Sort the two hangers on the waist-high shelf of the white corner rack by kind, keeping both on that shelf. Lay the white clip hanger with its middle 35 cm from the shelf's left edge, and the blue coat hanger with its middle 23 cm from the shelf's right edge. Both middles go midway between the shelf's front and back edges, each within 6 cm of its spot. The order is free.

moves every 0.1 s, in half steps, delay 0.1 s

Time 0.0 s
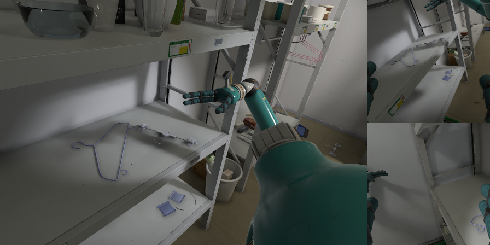C530 R523579418423508437439518577126t500425646i512574647m488574647e605625414 L488596281507519598591540486126t500575645i512426647m488426647e532642210

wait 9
R500502502t500501500i500499500m500499500
R496508509501504494500t500509500i500491500m500491500
R490518518504508489500t500512500i500488500m500488500
R484526527507512485500t500511500i500489500m500489500
R481534535508516481500t500508499i500490499m500490499
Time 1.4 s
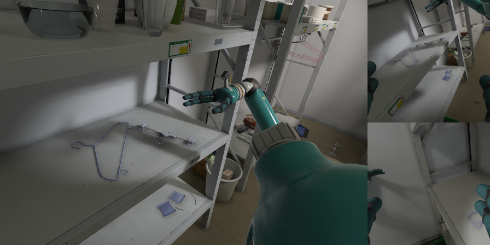C530 R522581420421512439442519579116t500433646i512566647m488566647e606623414 L488596281507519598591540486126t500575645i512426647m488426647e532642210

R479540543509520477500t500507500i500489500m500489500
R476544548509522473500t500506500i500489500m500489500
R474546550509524473500t500506500i500488500m500488500
R474548550509524473500t500507500i500489497m500489497
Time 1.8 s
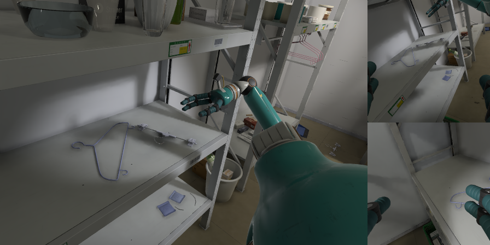C530 R517590429417529452457522587094t500442646i512553647m488553647e609618416 L488596281507519598591540486126t500575645i512426647m488426647e532642210

R474548550511524474500t500507500i500489493m500489493
R474546550511522474500t500508500i500488487m500488487
R474546550510522471500t500509497i500488486m500488486
R472546547510524471500t500509494i500489490m500489490
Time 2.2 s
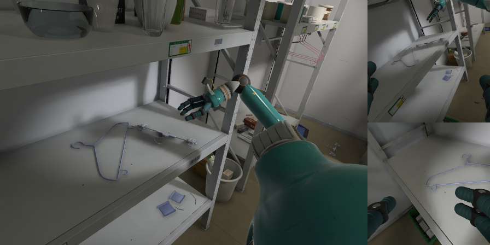C530 R511601441418548469477522595071t500450646i512538640m488538640e610612420 L488596281507519598591540486126t500575645i512426647m488426647e532642210

R472546547511524474500t500509491i500490495m500490495
R472548549511524474500t500510488i500492499m500492499
R472548549511522474500t500511489
R472548549512522472500t500510492
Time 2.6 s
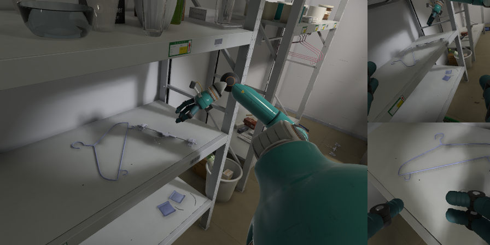C530 R506611452426566486497517598046t500462637i512526631m488526631e608604426 L488596281507519598591540486126t500575645i512426647m488426647e532642210

R472546549510524471500t500508497
R472546549509524473500t500506499
R472548547511522474500t500505500
R472548547511522474500
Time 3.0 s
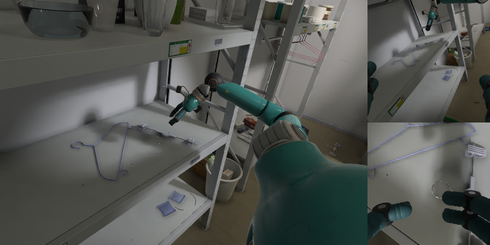C530 R499624464442582505519507598032t500474630i512523631m488523631e598593435 L488596281507519598591540486126t500575645i512426647m488426647e532642210

R469550551511524474500
R469552553509522473500
R469556553504518478500
R471560553501512486500
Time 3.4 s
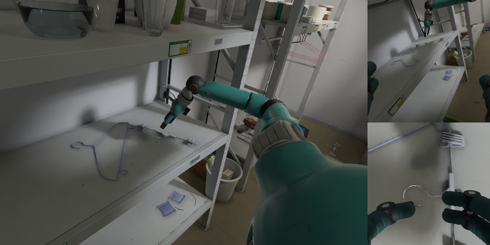C530 R493635476461590519535495594030t500476629i512523631m488523631e584587441 L488596281507519598591540486126t500575645i512426647m488426647e532642210

R476556546497506493500
R482548537494500501500
R487534524493496505500
R493524515493496505500
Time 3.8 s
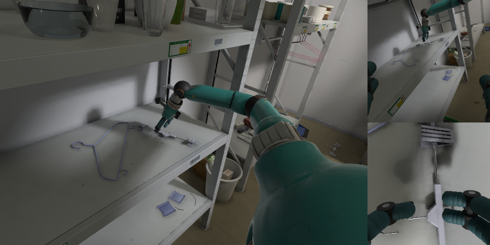C530 R488646485466592518538496592030t500476629i512523631m488523631e576589442 L488596281507519598591540486126t500575645i512426647m488426647e532642210

R496512507
hold
hold
hold
R502504502
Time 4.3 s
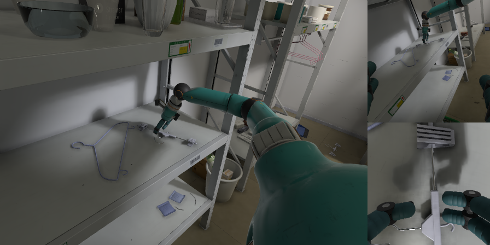C530 R487649486464592514536500593030t500476629i512523631m488523631e573591442 L488596281507519598591540486126t500575645i512426647m488426647e532642210

R503510505
R503512505
R504510503
R504508503500498500500
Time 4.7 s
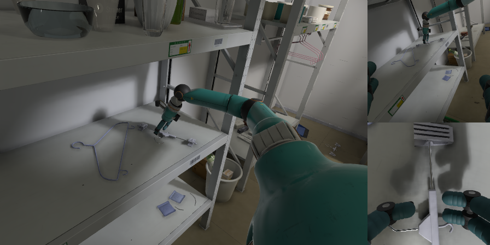C530 R487650487464592514536500593030t500476629i512523631m488523631e573592442 L488596281507519598591540486126t500575645i512426647m488426647e532642210

R503510505
R501510504
R502510502
R502510502
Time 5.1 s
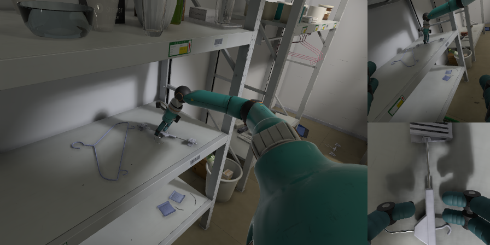C530 R488653488464592514536500593030t500476629i512523631m488523631e573593442 L488596281507519598591540486126t500575645i512426647m488426647e532642210

R502512502
R500512500
R500512500
R500500500
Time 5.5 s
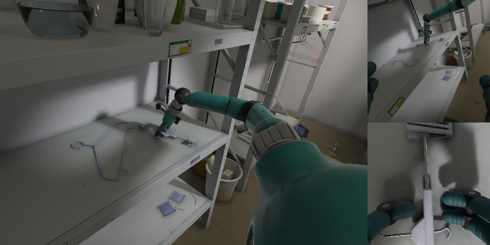C530 R488655488464592514535500593029t500476629i512523631m488523630e573594442 L488596281507519598591540486126t500575645i512426647m488426647e532642210

hold
hold
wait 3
Rt500504500i500495500m500495500
hold
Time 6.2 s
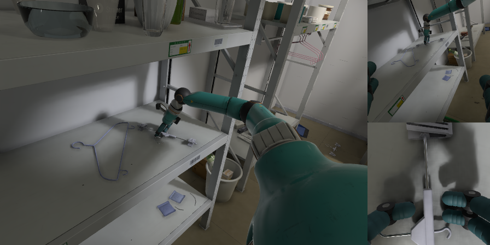C530 R488655488464592514536500593028t500477630i512522631m488522630e573593442 L488596281507519598591540486126t500575645i512426647m488426647e532642210

Ri500495500m500495500
Rt500503500i500495500m500495500
Rt500503500i500495500m500495500
Rt500503500i500495500m500495500
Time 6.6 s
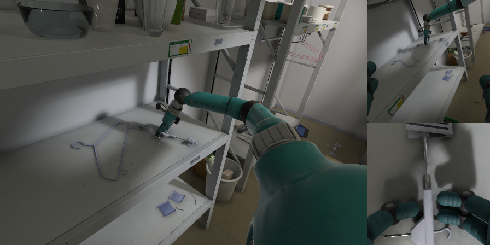C530 R488655488464592514536500593019t500480630i512517631m488517630e573593442 L488596281507519598591540486126t500575645i512426647m488426647e532642210

Rt500504500i500495500m500495500
Rt500504500i500495500m500495501
Rt500504500i500495500m500495501
Rt500504500i500495500m500495500
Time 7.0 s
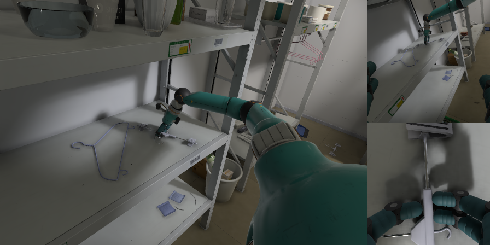C530 R488655488464592514536500593009t500485630i512511631m488511631e573594442 L488596281507519598591540486126t500575645i512426647m488426647e532642210

Rt500504500i500495500m500495500
Rt500500499i500499499m500499499
Rt500506496i500496497m500495497
Rt500511492i500492494m500490494
R500498500t500514490i500489493m500488493
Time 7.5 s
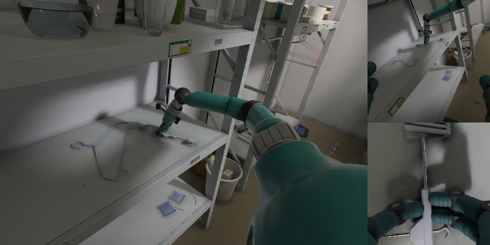C530 R488655488464592514535500594005t500486630i512508631m488509631e573593442 L488596281507519598591540486126t500575645i512426647m488426647e532642210

R500488498t500513491m500489493
R500476498t500511493i500491495m500492495
R500460500t500511494m500492496
R500450500
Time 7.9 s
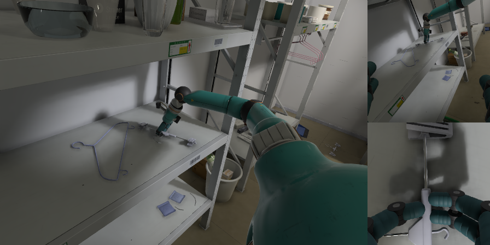C530 R488652488464592514536500593003t500487629i512508630m488507630e574592442 L488596281507519598591540486126t500575645i512426647m488426647e532642210

R500456500
R500468500
R500484500
hold
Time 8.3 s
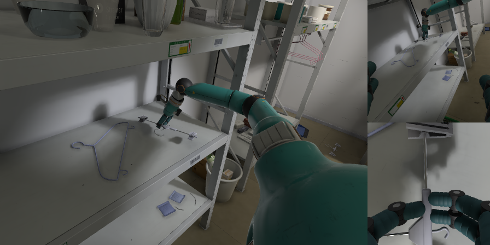C530 R489643488464592514536500593003t500487630i512508631m488508631e574588443 L488596281507519598591540486126t500575645i512426647m488426647e532642210

hold
R484498487
R469496469500502500500
R458494457500506500500
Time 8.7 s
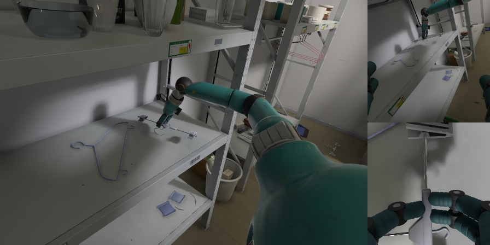C530 R487643487464592514536500593003t500487630i512508631m488508631e574588443 L489596281507519598591540486126t500575645i512426647m488426647e532642210

R449494449500508500500
R437492436500508500500
R432492431500508500500
R427490426500508502500
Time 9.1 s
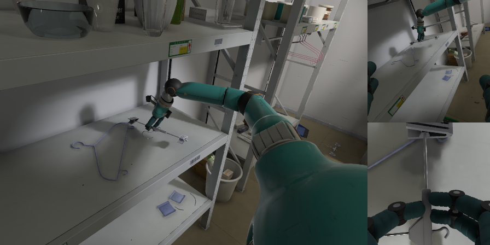C530 R476641476465592516540500591003t500487630i512508631m488508631e568585444 L488596281507519598591540486126t500575645i512426647m488426647e532642210

R423492425500508502500e439480500
R423494425498510500500t500511493i500490495m500491495e427474495
R423494427498510500500
R430496435500508500500t500512492i500489494m500490494
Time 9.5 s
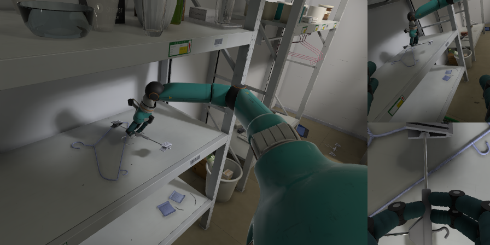C530 R460640460466592518547500589003t500487630i512508631m488507631e555580444 L489596281507519598591540486126t500575645i512426647m488426647e532642210

R442498445500508500500t500514491i500488493m500489493
R443498450500508502500t500515490i500487492m500488492e442522486 Le498500500
R439502449500506502500t500514491i500488493m500489493e440562484
R434504444498506500500t500510493i500491494m500492495e433568476
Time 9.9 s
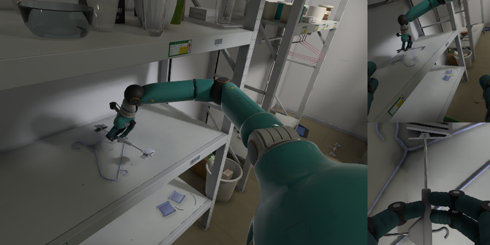C530 R445639446467592521553500585003t500487630i512508631m488507631e537581440 L489596281507519598591540486126t500575645i512426647m488426647e532642210

R426502440498508500500e421554466
R421502435500508502500e415544458
R416506432500508502500t500511493m500491495
R417510434500508500500i500491495m500492495
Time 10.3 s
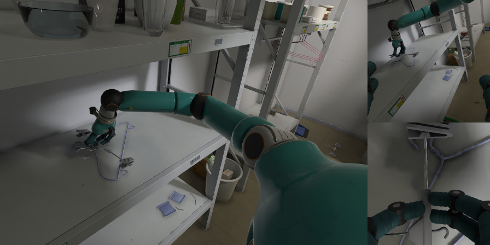C530 R431640434468592522557500582003t500487630i512508631m488507631e523590434 L488596281507519598591540486126t500575645i512426647m488426647e532642210

R415506434502510500500m500491495
R421510437502508502500t500513492i500489494m500490494
R435522448500506502500t500514491i500488493m500489493
R454538466500506500500t500515490i500487492m500488492
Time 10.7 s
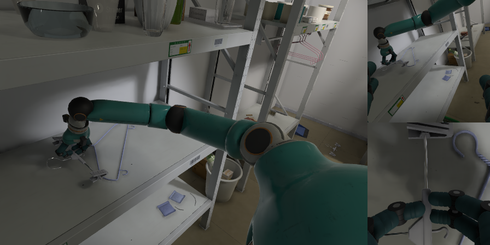C530 R413642420469592525562500578003t500487630i512508631m488507631e504596419 L488596281507519598591540486126t500575645i512426647m488426647e531642210

R473546480
R489544492
R498532500500500502500t500514490i500488492m500489493
R500522500t500510493i500491494m500492495
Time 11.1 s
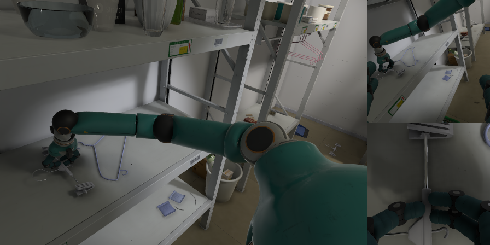C530 R406651415471592525564500576003t500487630i512508631m488507631e498599411 L488596281507519598591540486126t500575645i512426647m488426647e532642210

R500510500
hold
hold
Rt500509495i500492496m500493496
Rt500504498i500497498m500497498
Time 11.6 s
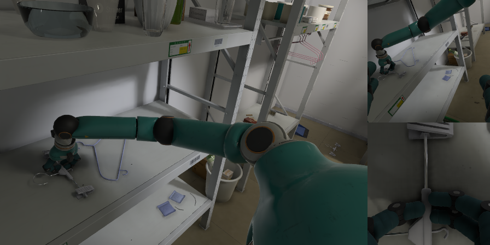C530 R406654415470592525565500576003t500487630i512508631m488507631e498601411 L488596281507519598591540486126t500575645i512426647m488426647e532642210

Rt500499500i500501500m500501500
Rt500498500i500502500m500502500
Rt500497500i500503500m500503500
Rt500496500i500505500m500503500
Rt500491500i500511500m500511499
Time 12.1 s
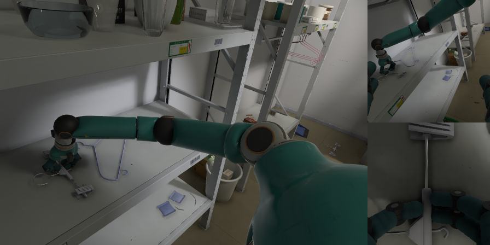C530 R406654415470592525564500576008t500485630i512510631m488510631e498601411 L488596281507519598591540486126t500575645i512426647m488426647e532642210

Rt500494500
hold
Rm500503500
Rt500501500
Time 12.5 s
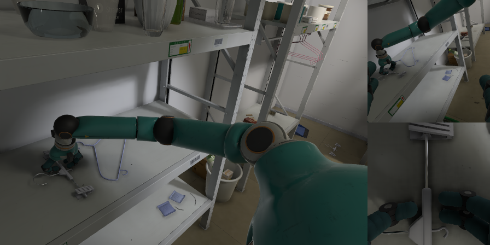C530 R406654415470592525564500576024t500478630i512519631m488520630e498601411 L488596281507519598591540486126t500575645i512426647m488426647e532642210

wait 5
R500498500
R502490498
R504478499
R510462500500502500500
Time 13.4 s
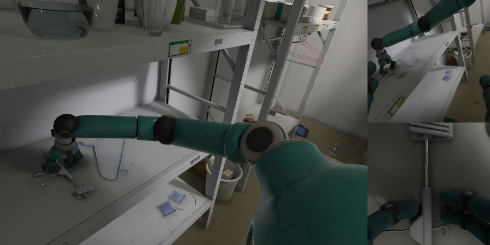C530 R407652415470592525564500576023t500479630i512520631m488520630e498600412 L488596281507519598591540486126t500575645i512426647m488426647e532642210

R518452504498504502500
R538454512495510503500
R560464524491520504500
R574474535489526506500e566494558
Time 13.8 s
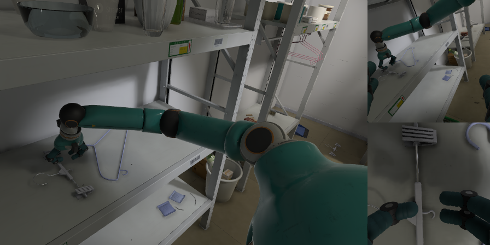C530 R413643417470592525569503573023t500479630i512520631m488520630e502597417 L488596281507519598591540486126t500575645i512426647m488426647e532642210

R581484541487530505500e574494558
R585490544487532505500e578486557
R583494543487530505500e578482550
R563504539484526497500e554482533
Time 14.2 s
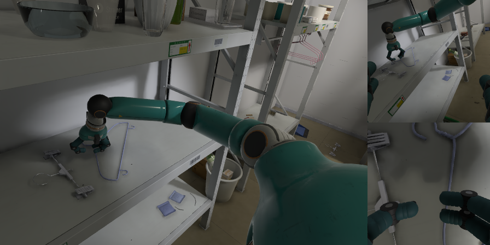C530 R431640426470593523583513555023t500479630i512520631m488520630e518595430 L488596281507519598591540486126t500575645i512426647m488426647e532642210

R538518536482520486500e514494509
R506526530482514478500
R486530520484506476500
R481530513488502477500
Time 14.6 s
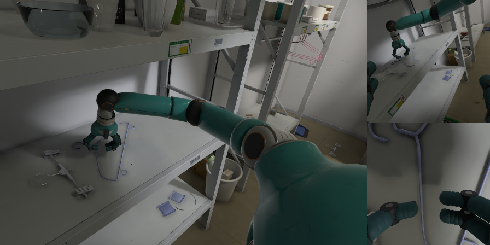C530 R437644433483597514590510542023t500479630i512520631m488520630e522594433 L488596281507519598591540486126t500575645i512426647m488426647e532642210

R484524509489500482500
R488518508493500486500
R493514507496500491500
R495506503499500496500
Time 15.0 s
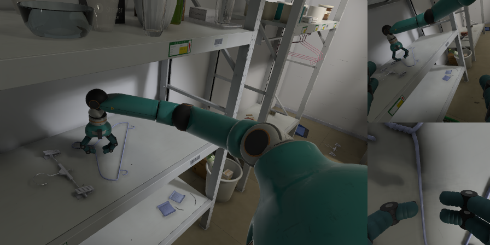C530 R434649434496600507591501541023t500479630i512520631m488520630e512596426 L488596281507519598591540486126t500575645i512426647m488426647e532642210

R498502500500500498500
hold
R500500500
hold
R496504499
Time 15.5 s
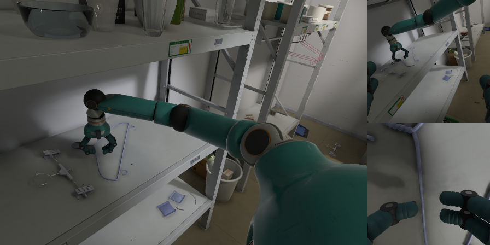C530 R434649435497600507591500541023t500479630i512520631m488520630e510596424 L488596281507519598591540486126t500575645i512426647m488426647e532642210

R491512494500496500500
R489520494
R491522494500496500500
R495520497
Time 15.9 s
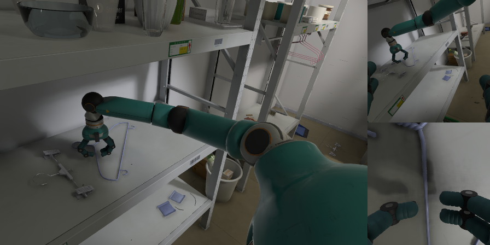C530 R432653433497600507590500543023t500479630i512520631m488520630e508597422 L488596281507519598591540486126t500575645i512426647m488426647e532642210

R498518500
R500514502
R500510500
R500506500
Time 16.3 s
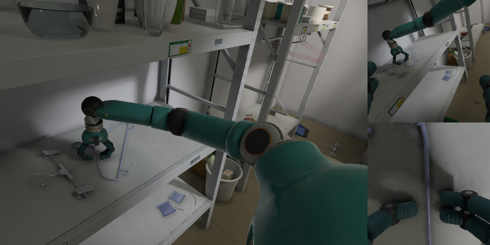C530 R432656433497600507590500544023t500479630i512520631m488520630e508598421 L488596281507519598591540486126t500575645i512426647m488426647e532642210

hold
hold
Rt500505500i500495500m500496501
hold
Ri500495500m500496501
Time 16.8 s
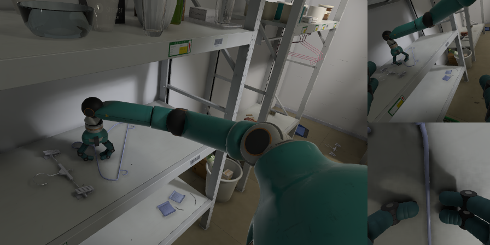C530 R432656433497600507590500544020t500481630i512518631m488518630e508598421 L488596281507519598591540486126t500575645i512426647m488426647e532642210

Rt500503500i500495500m500495501
Rt500503500i500495500m500495501
Ri500495500
Rt500504499i500495499m500495500
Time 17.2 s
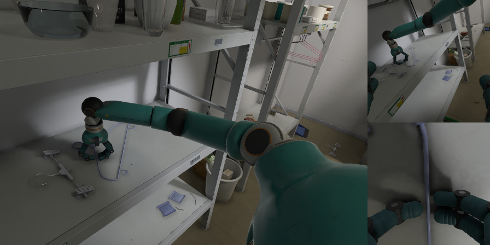C530 R432656433497600507590500544009t500486630i512512631m488512630e508598421 L489596281507519598591540486126t500575645i512426647m488426647e532642210

Ri500495499m500495500
Rt500504500i500495500m500495500
Rt500504500i500495500m500496500
R500502500t500504500m500496500
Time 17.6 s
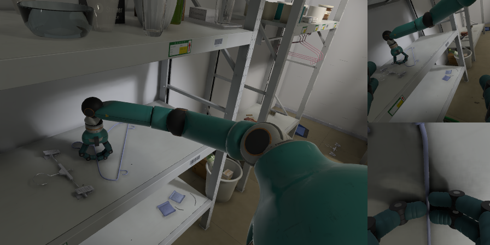C530 R432656433497600507590500544001t500489629i512507631m488507630e508598421 L488596281507519598591540486126t500575645i512426647m488426647e532642210

Rt500500499i500499499m500499500
R500504500t500502498i500498498m500498499
hold
Rt500504498i500497498m500497499
R498502500i500497499
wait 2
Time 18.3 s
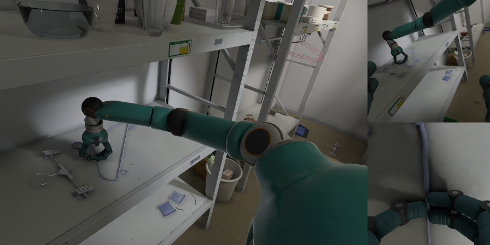C530 R432656433497600507590500544000t500490629i512506631m488506630e508598421 L489596281507519598591540486126t500575645i512426647m488426647e532642210

R500502500
R509502506
R520502514
R533502527
R542502533
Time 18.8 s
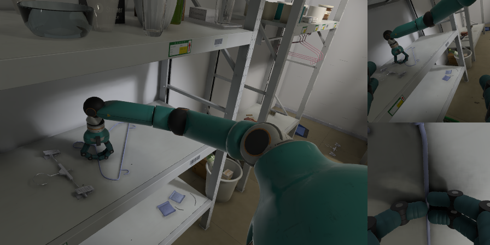C530 R434656435497600507590500544000t500490629i512506631m488506630e510598423 L488596281507519598591540486126t500575645i512426647m488426647e532642210

R556502544500502500500
R565502550
R572502555498502500500
R576502558
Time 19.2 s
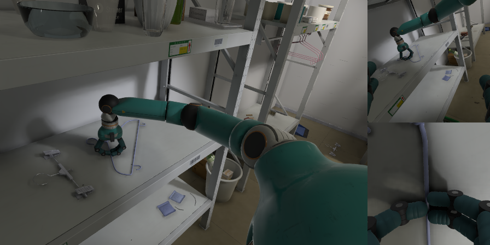C530 R445656444497600507590500543000t500490629i512506631m488506630e521596431 L488596281507519598591540486126t500575645i512426647m488426647e532642210

R578502561
R578502561500502500500
R578502561
R576502558
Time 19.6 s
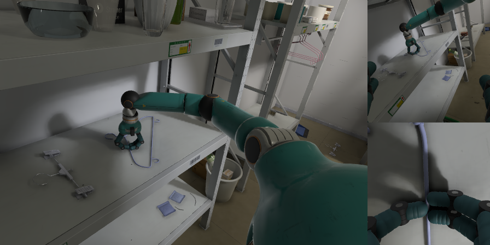C530 R461656456497600506591500542000t500490629i512506631m488506630e536589439 L488596281507519598591540486126t500575645i512426647m488426647e532642210

R572502555
R567502552
R560502547500502500500
R549502539
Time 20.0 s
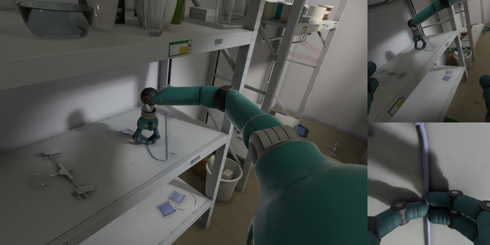C530 R478656470497600506591501541000t500490629i512506631m488506630e550581443 L488596281507519598591540486126t500575645i512426647m488426647e532642210

R537502528
R527502520
R514502511
R505502505
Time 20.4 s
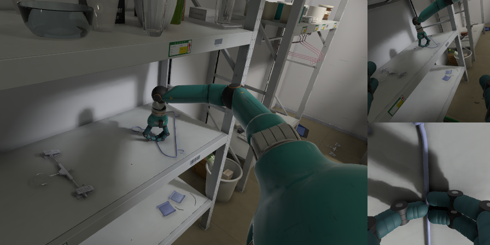C530 R485656475496600506591501541000t500490629i512506631m488506630e554580443 L488596281507519598591540486126t500575645i512426647m488426647e532642210

R502502502
hold
R500500500t500503499i500497498m500498499
Rt500501499i500499499m500499499
R500502500t500499500i500501500m500501500
Rt500498500i500502500m500502500
Rt500496500i500504500m500504500
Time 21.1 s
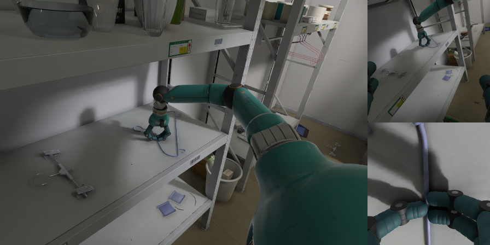C530 R486656476497600506591501541000t500490629i512506631m488506630e555580444 L488596281507519598591540486126t500575645i512426647m488426647e532642210

Rt500495500i500505500m500505500
Rt500490500i500512500m500513501
Rt500483501i500517500m500519500
Rt500485502i500516500m500520500
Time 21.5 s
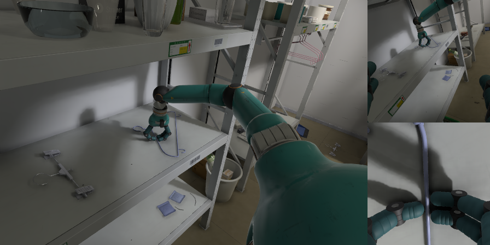C530 R486656475497600506591501541014t500482629i512514631m488513630e555580444 L488596281507519598591540486126t500575645i512426647m488426647e532642210

Rt500488501m500521499
Rt500491502m500516499
Rt500496500m500503501
Rt500499500m500495501
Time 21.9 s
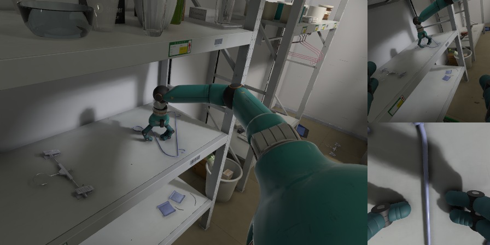C530 R486656475497600506591501541043t500470630i512527631m488534629e555580444 L488596281507519598591540486126t500575645i512426647m488426647e532642210

Rt500502500
Rm500494501
Rt500502499i500498499
Rt500501500i500500499
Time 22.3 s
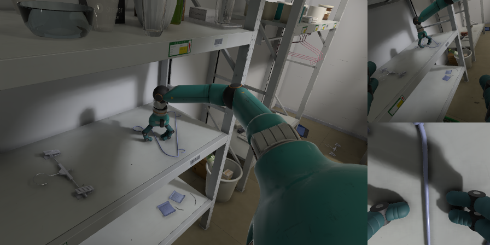C530 R486656475497600506591500541041t500470630i512528631m488529630e555580444 L488596281507519598591540486126t500575645i512426647m488426647e532642210

Rt500501500m500499501
Ri500501500
hold
R500500500m500500502
R500492500
R500480498
R501466494
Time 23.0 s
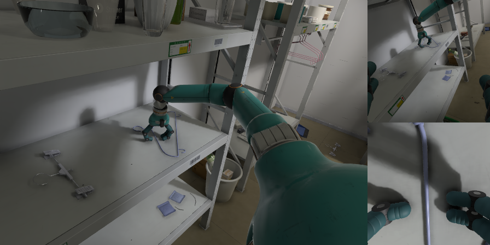C530 R486655475497600506591500541040t500471630i512527630m488528631e555580444 L488596281507519598591540486126t500575645i512426647m488426647e532642210

R504454491m500500499
R510442482504500501500
R517436469509500504500
R528440453514500509500
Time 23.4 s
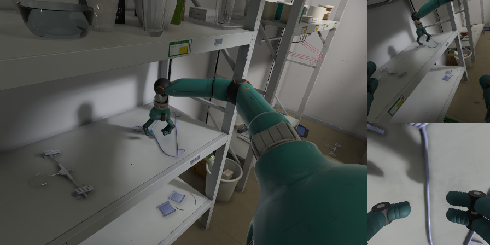C530 R488644472496600509591500541040t500471630i512527630m488528631e562574444 L488596281507519598591540486126t500575645i512426647m488426647e532642210

R537450440520500512500
R542454433523500515500
R543458431525500515500
R538462434523500515500
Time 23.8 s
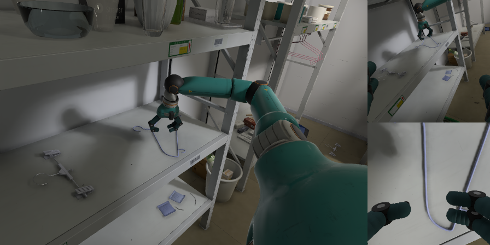C530 R494634462487597522591503541040t500471630i512527630m488528631e576576443 L488596281507519598591540486126t500575645i512426647m488426647e532642210

R532468443520500512500
R525476456514500509500
R521484466511500506500
R512492480507500504500
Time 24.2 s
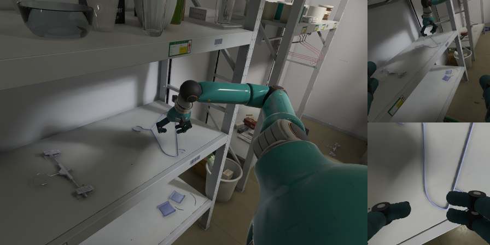C530 R502626449477590538591506541040t500471630i512527630m488528631e589578440 L488596281507519598591540486126t500575645i512426647m488426647e532642210

R504496493
hold
hold
hold
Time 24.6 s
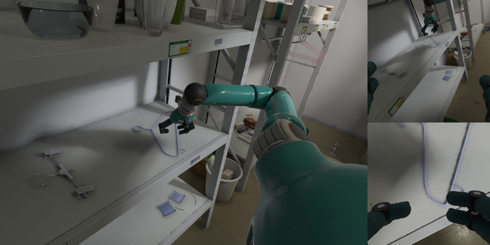C530 R503625448476588540591506541040t500471630i512527630m488528631e590578440 L488596281507519598591540486126t500575645i512426647m488426647e532642210

hold
hold
hold
hold
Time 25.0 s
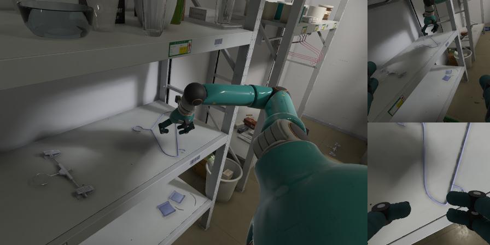C530 R503625448476588540591506541040t500471630i512527630m488528631e590578440 L488596281507519598591540486126t500575645i512426647m488426647e532642210

hold
hold
hold
hold
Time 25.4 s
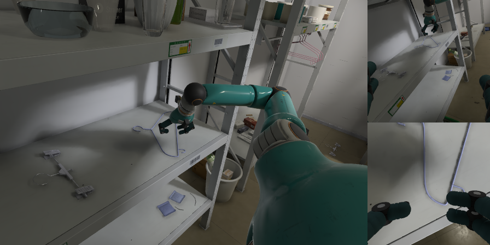C530 R503625447476588540591506541040t500471630i512527630m488528631e590578440 L488596281507519598591540486126t500575645i512426647m488426647e532642210

done
